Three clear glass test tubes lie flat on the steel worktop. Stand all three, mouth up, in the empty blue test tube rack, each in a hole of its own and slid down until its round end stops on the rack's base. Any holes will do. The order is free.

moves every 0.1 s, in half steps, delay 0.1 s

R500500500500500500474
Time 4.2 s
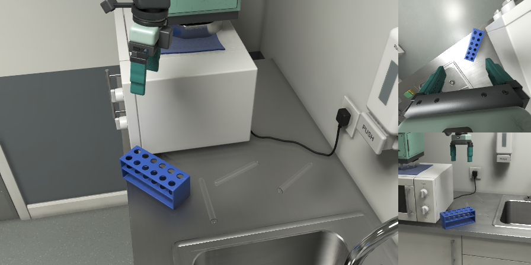C540 R473622430486599495518508598094e482491470

R507512495500496498500
R520530488502488496500
R531548482503478494500
R539562477505470493500
R544568473505466491500
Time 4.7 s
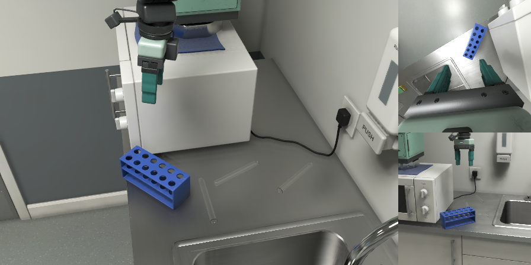C540 R479631427491599495504505600068e481499464

R545570476505464491500
R545568478506464489500
R545570478506464489500
R541568479503466490500
R543572481503466490500
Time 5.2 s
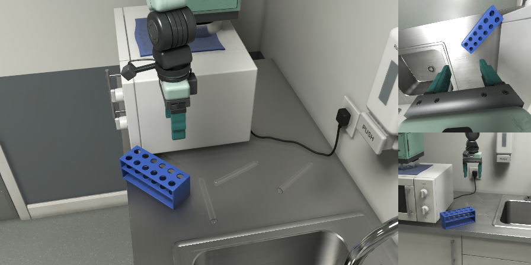C540 R491650421501600499471501596068e475519455

R540574483505466491500
R540574485506464489500
R538574487506464489500
R534578488505464491500
R530578490505466491500
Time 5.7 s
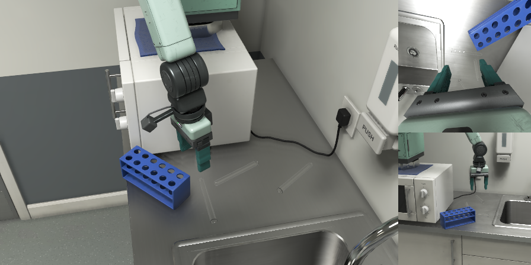C540 R501670417510599507442500581068e471544451

R527580491506466489500
R523582493504466488500
R521584497503464490500
R516580500503466490500
R514576502503470490500
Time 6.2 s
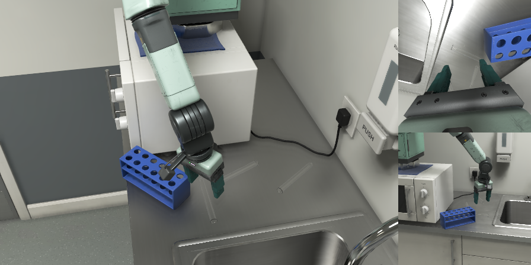C540 R507692416515597516419503559068e473573454

R508562501503476494500
R508548503502484496500
R504528501500490498500
R500512500
R500502498
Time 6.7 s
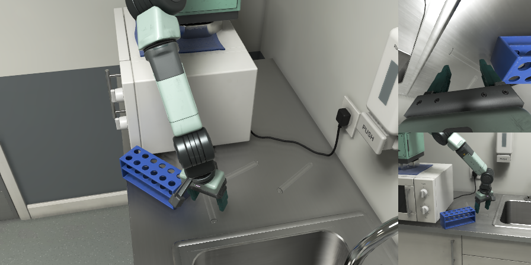C540 R508703416516597520412505547068e479588458

hold
hold
R502508502500502500500
R501520504500504500500
R503530506
R503532504
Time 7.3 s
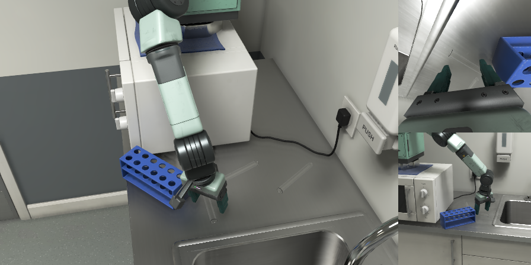C540 R509706417516597520413505549068e481592460

R504530502
R502520500
R498510500
hold
hold
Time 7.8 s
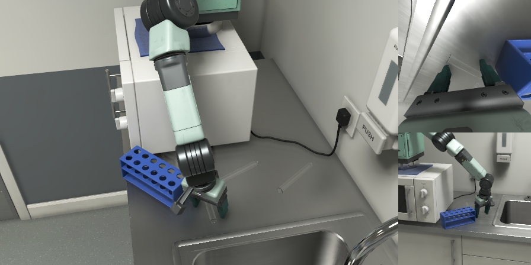C540 R509711417516597520413505549068e485598463

R500504500498500500460
R500504500498500498460
R500504500500500498460
R504504497498500498460
R502504498498500498460
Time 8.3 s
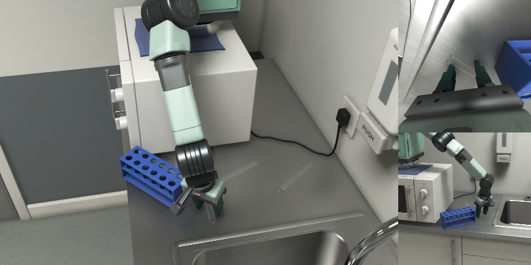C540 R509711417516597520413504549030e486598463

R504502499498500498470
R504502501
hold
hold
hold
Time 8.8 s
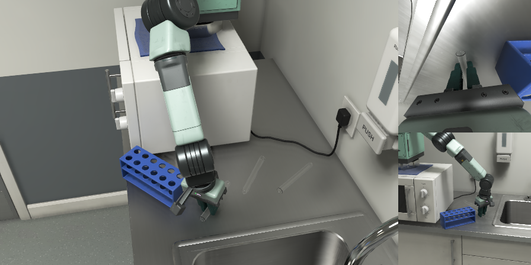C540 R509711417517597520413505549015e485598463

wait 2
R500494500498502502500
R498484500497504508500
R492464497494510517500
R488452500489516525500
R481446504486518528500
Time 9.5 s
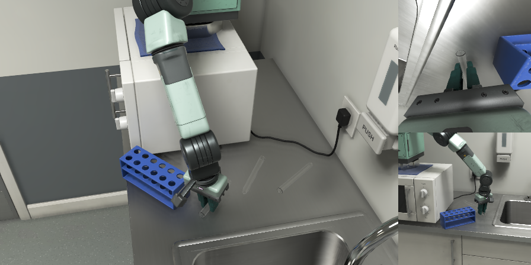C540 R508704417507599513417498555015e481584456

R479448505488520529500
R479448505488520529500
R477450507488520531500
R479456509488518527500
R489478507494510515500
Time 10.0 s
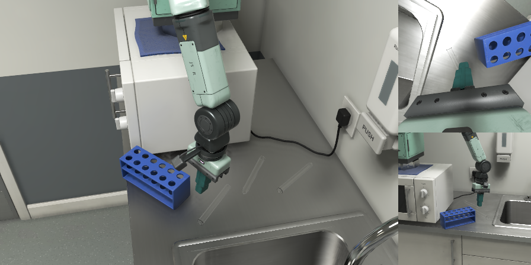C540 R502691419482598502430486570000e495561450

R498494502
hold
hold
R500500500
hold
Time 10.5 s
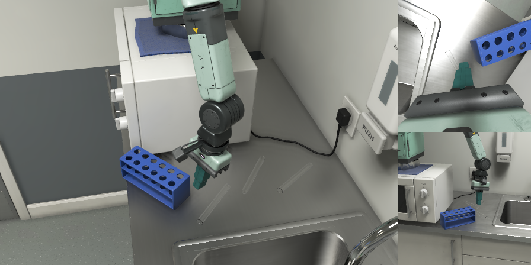C540 R502690419480598502431485571000e497560450

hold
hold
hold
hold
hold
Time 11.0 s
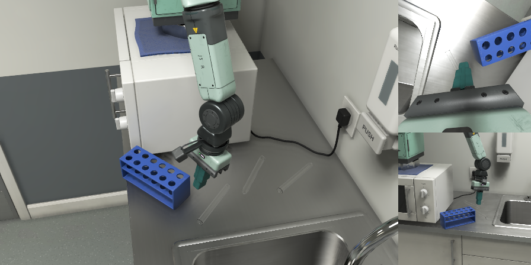C540 R502690419480598502431485571000e497560450

hold
R504508499501498492540
R509516495504496484540
R513522492507496477540
R515524490510494471540
R512528487510494469528
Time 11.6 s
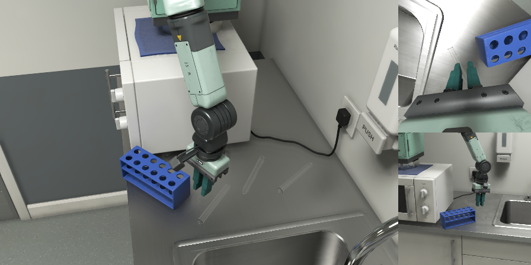C540 R504695417496600507427492568030e485567451

R510530485508494467500
R508526487508494469500
R506524489508494473500
R506518489505496480500
R503514490502498486500
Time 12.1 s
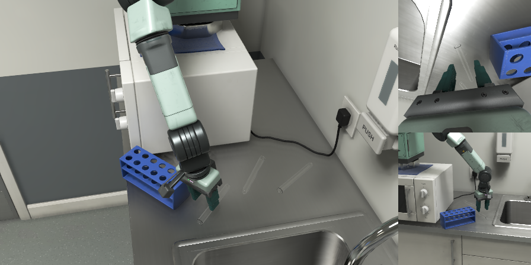C540 R506701414520597514423506564044e474584457

R501508494501498492500
hold
R500500500
hold
R500502500
R504514502500502500500
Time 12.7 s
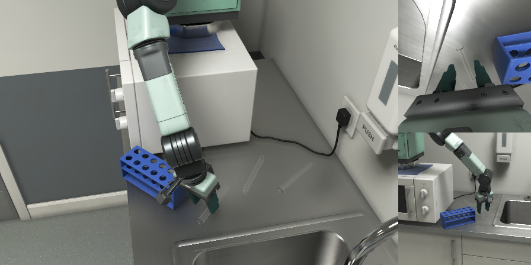C540 R506702413523596515423509563044e474588459

R508526503
R508534503500502500500
R504532501
R504526502
R500516502
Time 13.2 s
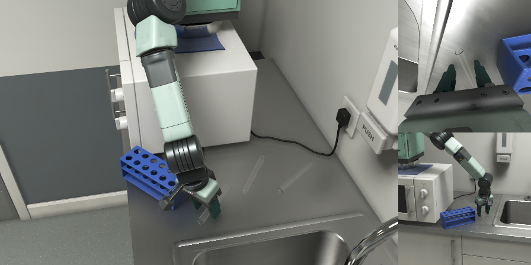C540 R507709414523596515424509564044e480597463

R500508502
hold
R500504498500500500460
R500504498500500500460
R500504498498500500460
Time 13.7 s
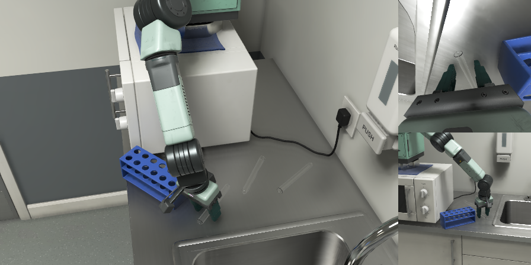C540 R507710414523596516424508564040e482598463

R502502500498500500468
hold
R500502500
hold
hold
R500490498
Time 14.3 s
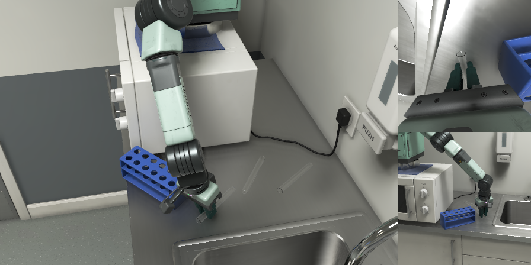C540 R508711414523596515424508565015e482598463

R501474496498502504500
R499456496494508515500
R496446499493512523500
R490442503492514527500
R485442504490516531500
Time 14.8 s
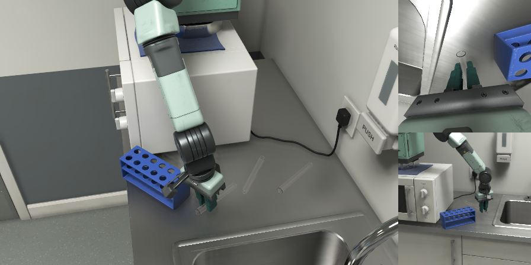C540 R507700413510599508429501570015e479577454

R481444506490518533500
R479448507490518531500
R477450507490516531500
R477452509490516533500
R474452511490518533500
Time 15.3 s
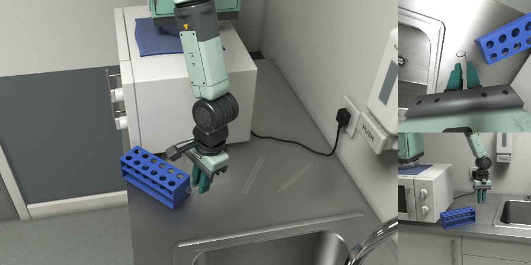C540 R501686415481598498442490581015e498555450

R470454514490518531500
R470456516490518533500
R469458518490518533500
R467460522490516533500e562486520
R465464524490516531500e554492519
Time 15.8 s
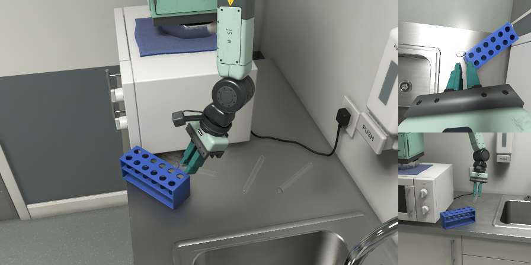C540 R493674420453588494459484590015e519547454

R464468526490516531500
R464468528490518533500
R462472531490518533500
R461474533490518533500
R463478536490516533500
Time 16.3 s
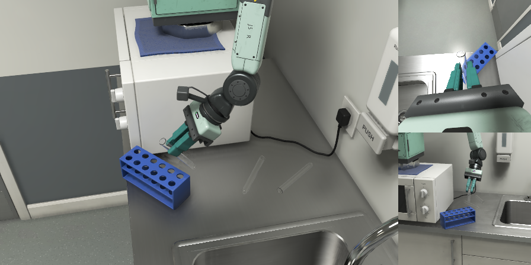C540 R483666428429570496479485597015e532549460

R465482538490516531500
R463486540490516531500
R462488542490516531500
R464492544488516533500
R466496544488516531500
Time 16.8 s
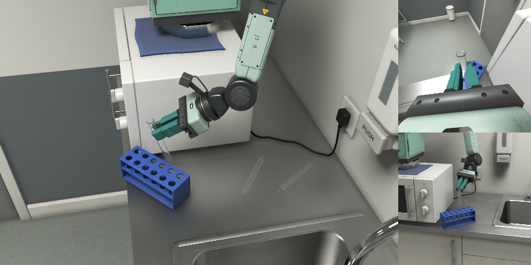C540 R473662438411546502497491600015e539559465

R467500540490516529500
R467504536493514525500
R470506528493512521500
R477504521494508513500
R486502512497504508500
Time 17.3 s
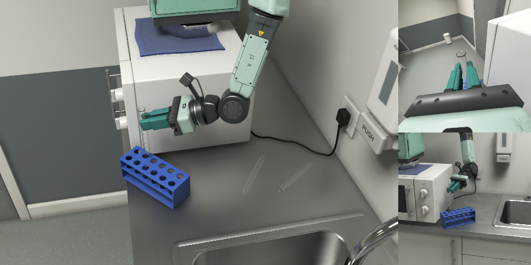C540 R465663447404527510510500600015e539572468

hold
hold
hold
R502508500502500498500
R502516502
R502524502
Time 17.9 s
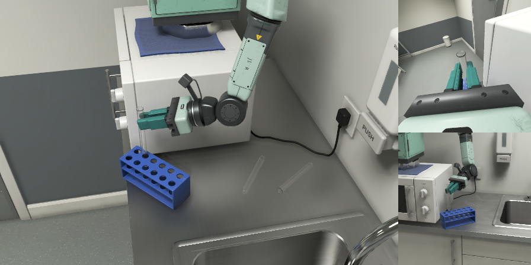C540 R465664448404526510510499599015e538574468

R500530500
R500538500
R500544500
R500546500
R500546500
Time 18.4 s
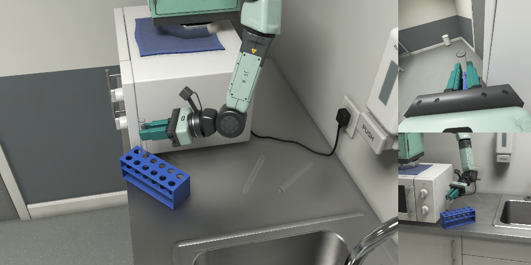C540 R465675448404526510511499599015e534584469

R500544500
R500538500
R500528500
R500518500
R500508500
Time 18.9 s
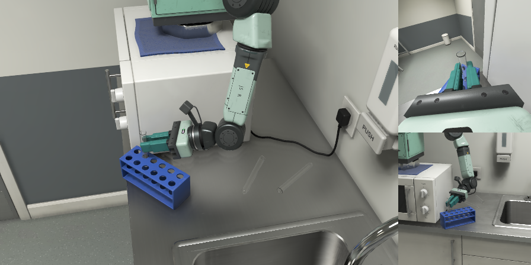C540 R465683448404526510510499599015e530593472

hold
R500502500
hold
R500502500500500498531
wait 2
R500502500500500500500
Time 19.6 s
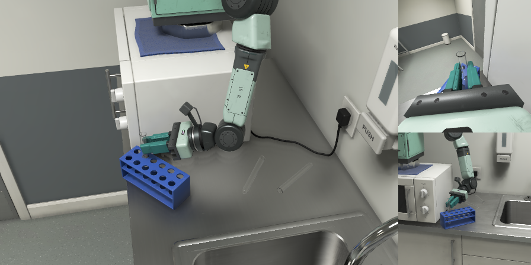C540 R465684448404527510510499599032e530593471

hold
hold
hold
hold
R504500501500500498500
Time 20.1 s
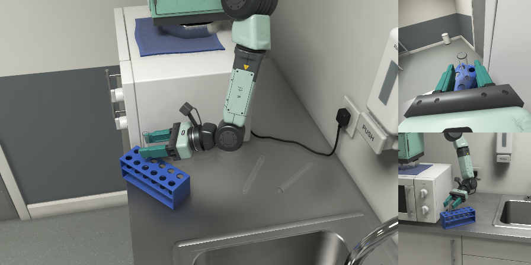C540 R465684448404527510510499599046e530593472

R522500499501498492500
R540498499504496484500
R557498495505492474500
R569500493506490467500
R574502489509490463500
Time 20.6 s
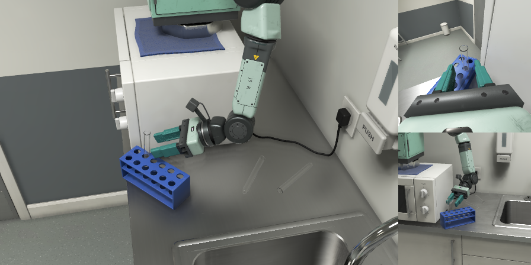C540 R476684447410543506504494600046e536582470

R570504489509492465500
R569506485509492463500
R565508484509490465500
R567510480507490463500
R567512480507490463500
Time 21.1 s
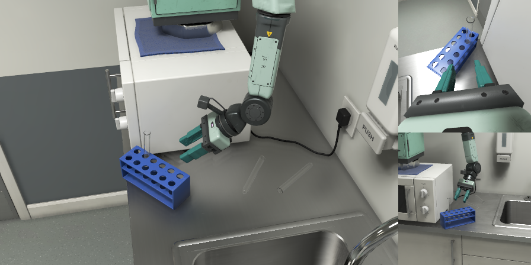C540 R495686443429570504492487599046e537567465

R565514478509490465500
R565516478509490465500
R563516478507492463500
R563518480507492463500
R565518480509490463500
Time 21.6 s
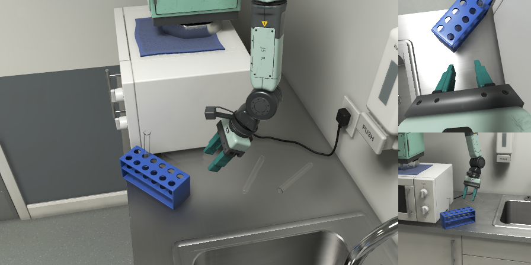C540 R512690437455589504479485597046e529560459

R567520482509490463500
R564520486509490463500
R564520490507490465500
R566520492507490465500
R569518495507490463500
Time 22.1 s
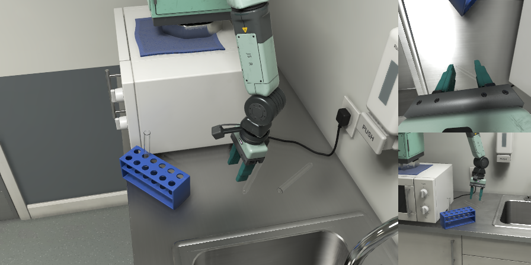C540 R530695434486599509465487593046e515563454

R568518501509492463500
R570516503509490463500
R568514507509490463500
R567514511507492463500
R565514510506492467500
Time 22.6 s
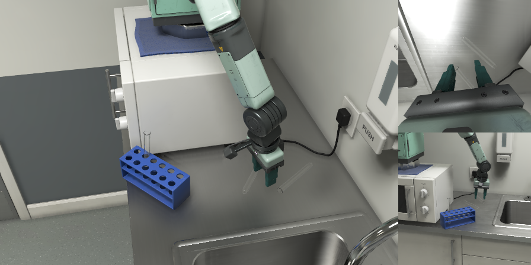C540 R548699435519597516454494588046e501575454

R559514510506492471500
R547514508505494476500
R538512505504496482500
R522506503501498490500
hold
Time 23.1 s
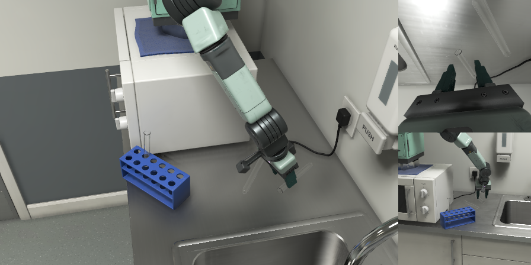C540 R560702437535591522449500586046e497587458

R500500500
hold
R502504500
R508514503500502500500
R513524506500504500500
R511532506
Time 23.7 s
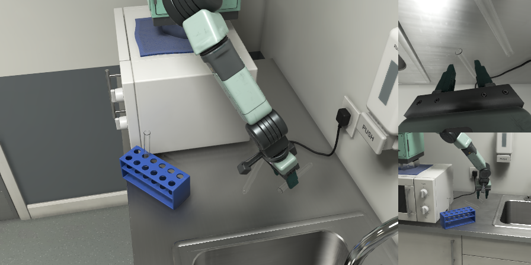C540 R561704437536591521449500586046e499590459

R508532503
R504526502
R500516500
hold
hold
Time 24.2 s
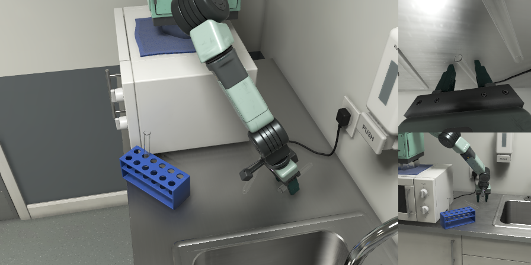C540 R562710437536591521450500587046e502596463

R500500500500500500460
R500500500500500500460
R502502500500500500460
hold
hold
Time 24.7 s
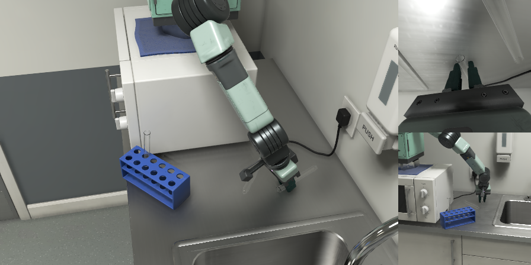C540 R562710437536591521450500587015e502596463

hold
R500500500
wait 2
R496488498499500504500
R493470493497502510500
R484448486491502519500
R476430483488502529500
R468426482487504535500
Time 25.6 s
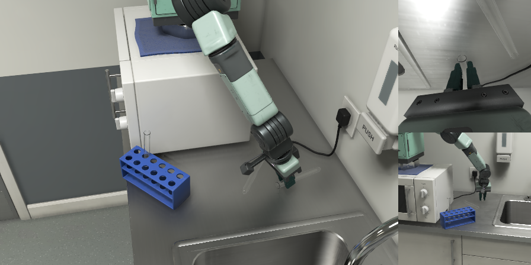C540 R560703435527595516451499587015e505580456

R462428481485504536500
R454434480485504534500
R450438479485504534500
R446444479485504536500
R442448480485504536500
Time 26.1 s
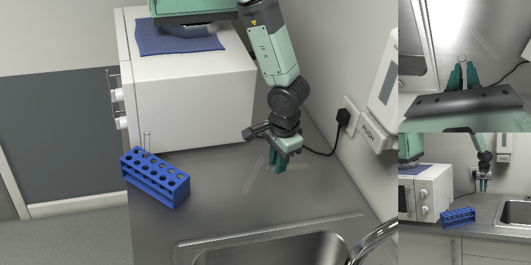C540 R549685430497600502456496589015e522553456

R438452482485504534500
R436454482485504534500
R436460484487506535500
R432460483485506536500
R429464485485504536500
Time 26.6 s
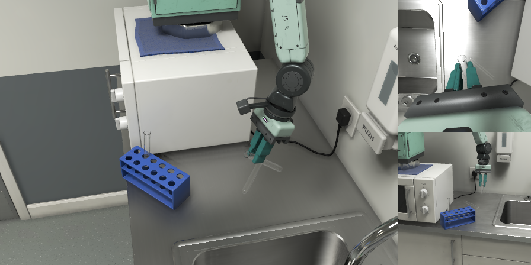C540 R531673425465593490461495592015e535544462

R429468485485502534500
R427472489485504534500
R425474490485504534500
R424478492485504534500
R424482494485504534500
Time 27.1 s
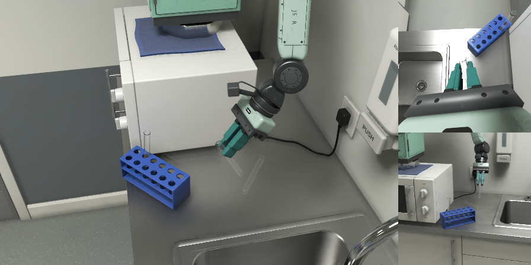C540 R512664422438576480466496594015e544547468

R422484498485504534500
R421488500485504534500e511546509
R423494504488504533500e505552509
R433498505488504527500
R447502505491502521500
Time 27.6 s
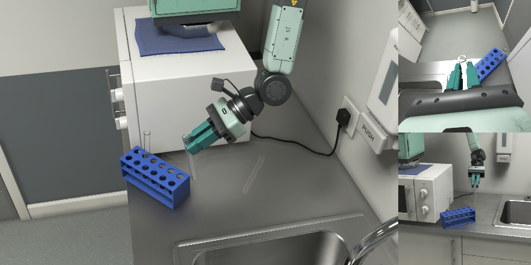C540 R491661422417550475470499595015e547559471

R457502505494502515500
R475502503
hold
hold
hold
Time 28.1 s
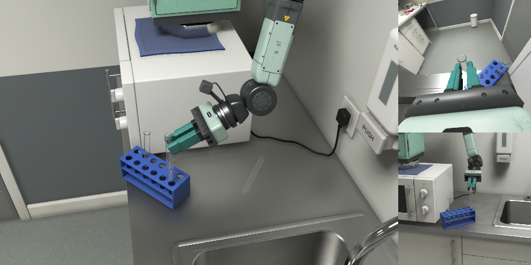C540 R484662422413542474471500596015e547564472

R502506500
R502514502500500502500
R500522502
R500530500
R500538500
R500544500
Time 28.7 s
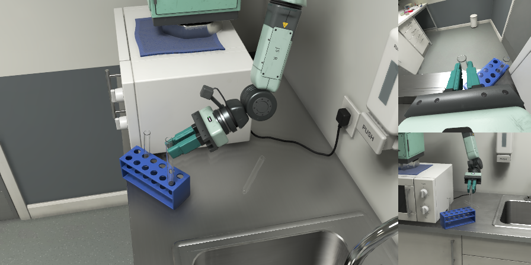C540 R484667423413541474472500596015e545571472

R500546500
R500548500
R500546500
R500538500
R502528500
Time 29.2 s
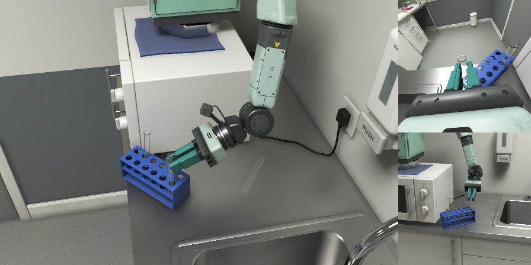C540 R484679423412541474472499596015e540583473

R500516500
R500508500
hold
hold
R500504500500500498531
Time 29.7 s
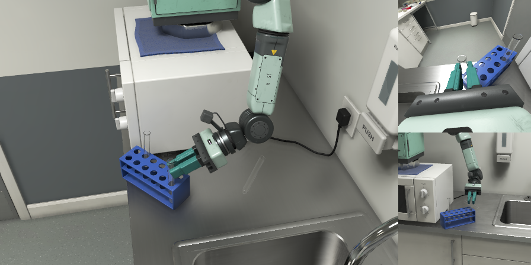C540 R484682423412541474472500596015e539585473

hold
hold
hold
hold
hold
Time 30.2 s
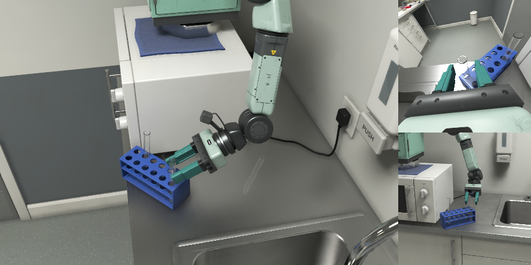C540 R484683423413542474472500596046e539585473

hold
hold
R511500506
R534504515502498498500
R561510528505492495500
R582518539508484487500
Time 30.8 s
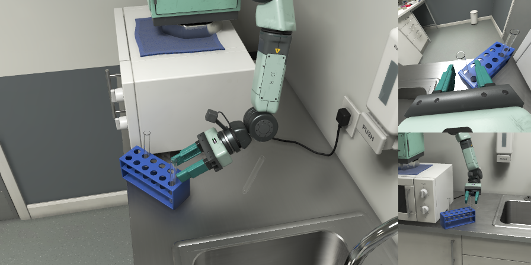C540 R491684426414544473469499595046e543584476

R593524546510478481500
R597526549513476477500
R600530551515474476503
R600532553515472476500
R596532553513474477500
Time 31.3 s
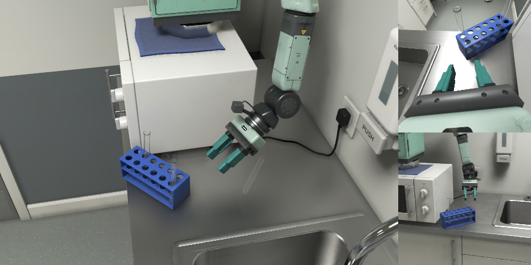C540 R517691439433563461448497585049e557576487

R596534555515474478500
R590534550513476477500
R581534547513476479500
R565530541510480483500
R548526532507486489500
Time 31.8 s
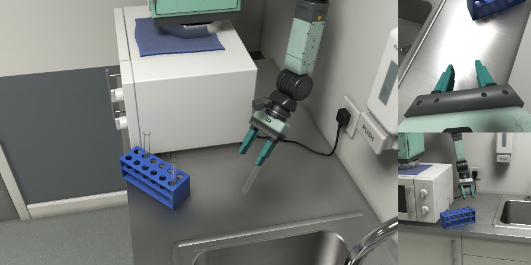C540 R539700452455578457430499571049e566575499

R528518518505494493500
R513508508
hold
R500500500
hold
R497508496500498500500
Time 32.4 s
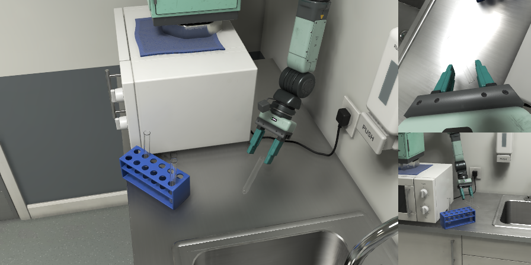C540 R543702455459581458428500569049e566576501

R493518489
R492528487500498500500
R493532489
R497526494
R498518498
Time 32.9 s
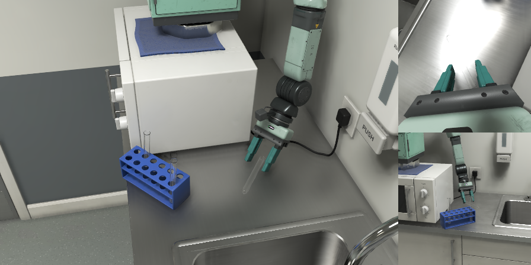C540 R542708452459581457427500568049e563582499

R500512500
hold
hold
hold
R500500500500498500460
R500500500500498500460
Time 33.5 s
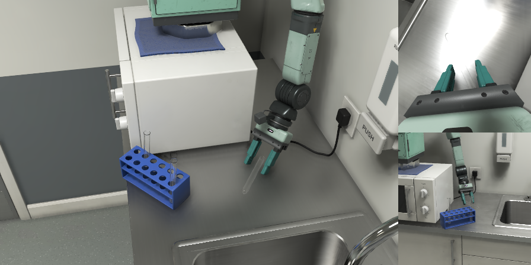C540 R542710452460581457427500568049e562584499

R500500500500500500460
R500500500500500500465
hold
hold
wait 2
R501480496503502494500
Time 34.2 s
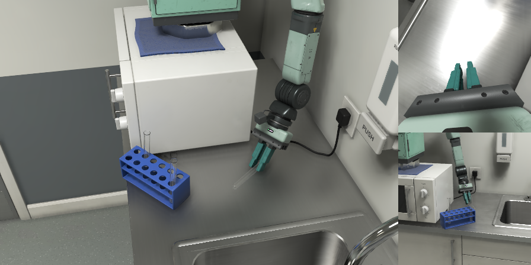C540 R542710452460581457426500568015e562584500

R501456492506504489500
R500436488513508479500
R496424485518510472500
R490420483518510468500
R482422484518512468500
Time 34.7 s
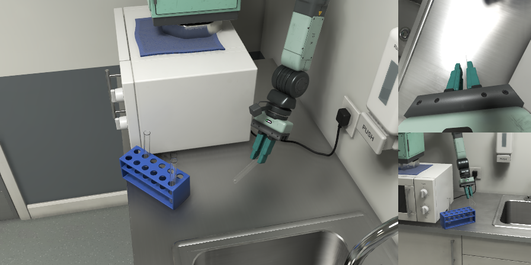C540 R541695449473590467431505572015e567564497

R472430484520512468500
R462432483520512468500
R452440484520510468500
R447448485518510468500
R441454486518510468500
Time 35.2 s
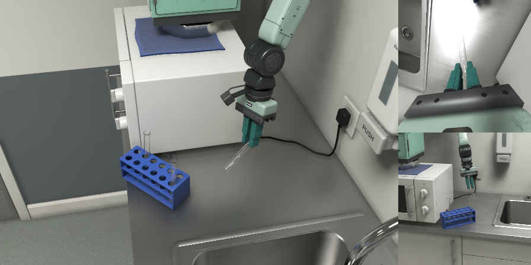C540 R532677445498599485441511580015e559548482

R437458486520510468500
R431462485520512468500e402472415
R431466487520510468500e401486425
R429470487518510468500
R427474485518510468500
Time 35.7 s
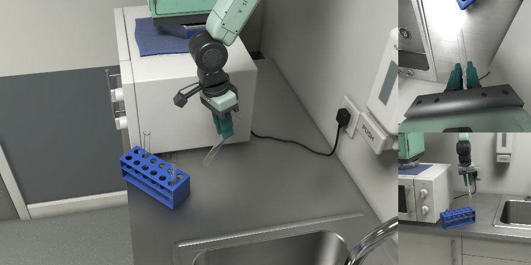C540 R514667441527596501452512587015e534541462

R425480484520512466500
R427484487520512468500
R423488486518510468500
R421492484518510468500e383548473
R422500482518512468500e381560483
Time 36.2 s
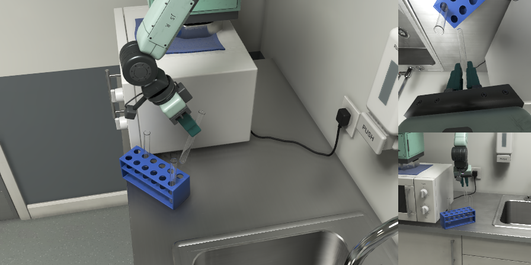C540 R494662437554583513465508593015e502549450

R426504482518512468500e382568495
R432510483516510470500
R436516484515508474500
R453516486510506481500
R465514491506504487500
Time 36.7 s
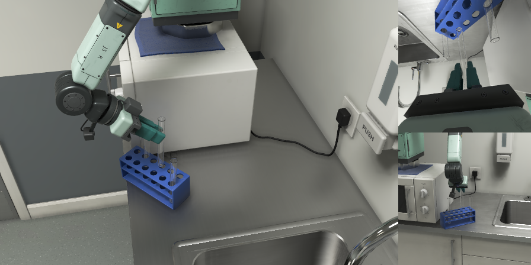C540 R476664433575563520474500597015e474567452

R483508494503504494500
hold
hold
hold
R500506500498500500500
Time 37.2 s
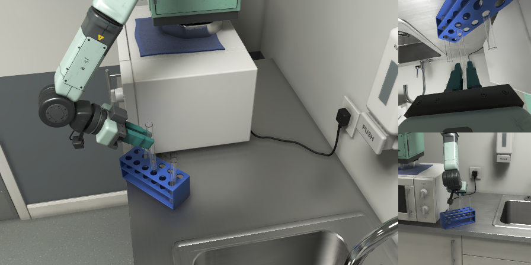C540 R472666432578560519476500597015e470570453

R500512500
R500520500498500500500
R500528498
R500538500
R500544500
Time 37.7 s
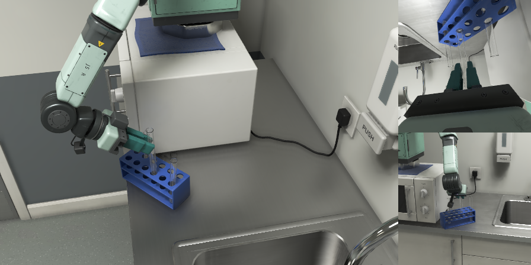C540 R472672432578559519476501597015e468576455

R500548500
R500548500
R500544500
R498538500
R500526500
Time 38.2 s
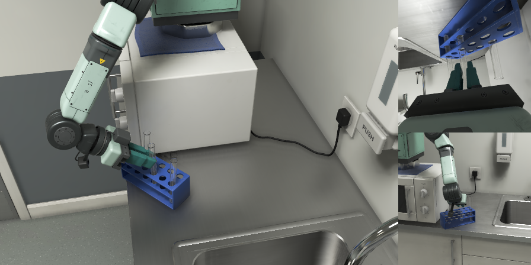C540 R472684432578559519476501597015e464589462

R500516500
R500508500
hold
hold
R500500500500500500531
hold
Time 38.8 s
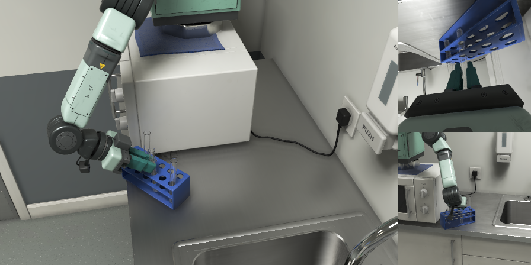C540 R472686432578560518476501597015e463591463

hold
hold
hold
hold
hold
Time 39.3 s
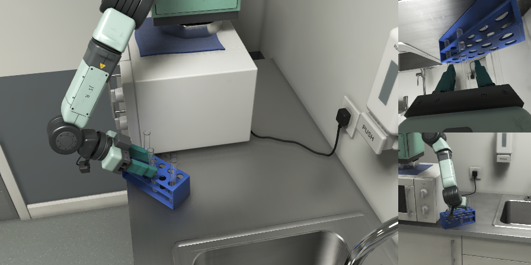C540 R472686432578560518476501597046e463592463

hold
R496500499
R480494495500500502500
R461484491499500506500
R443468487496500512500
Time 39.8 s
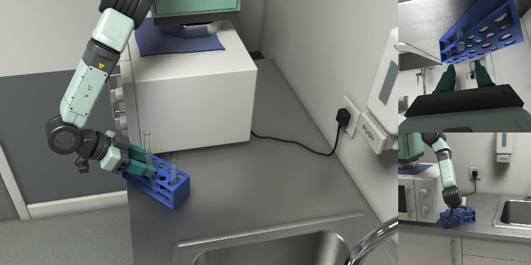C540 R470685431577560518476501597046e461591464

R435454486496500518500
R439440486495500520500
R451430490495498520500
R463422493495498520500
R473416492495500520540
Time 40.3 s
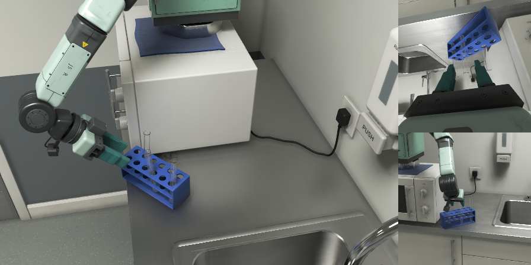C540 R455671428567573516476501597046e464570455

R475426493498500518540
R473440490498500516540
R473458490499500510540
R477472493499498506533
R486488496
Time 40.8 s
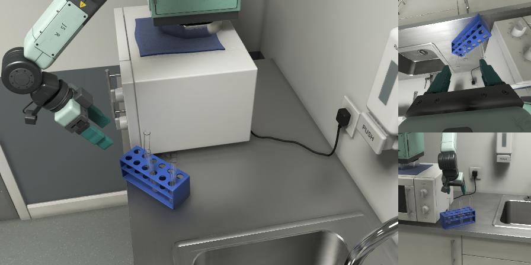C540 R448654426556582513476501597083e469556451

hold
hold
hold
hold
hold
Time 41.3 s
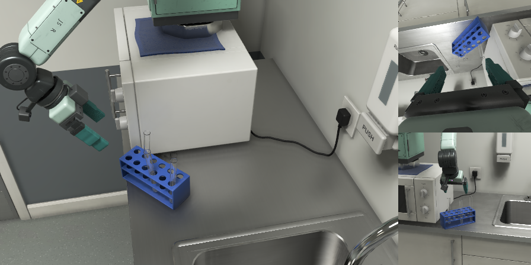C540 R447653426556582514475500597094e469555451

hold
hold
hold
hold
hold
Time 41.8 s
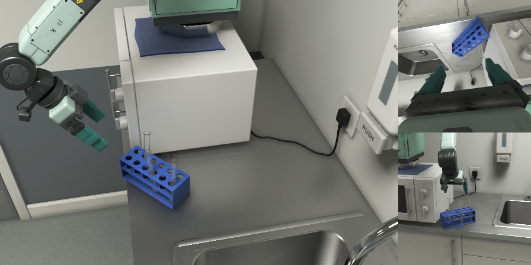C540 R447653426556582514475500597094e469555451

done
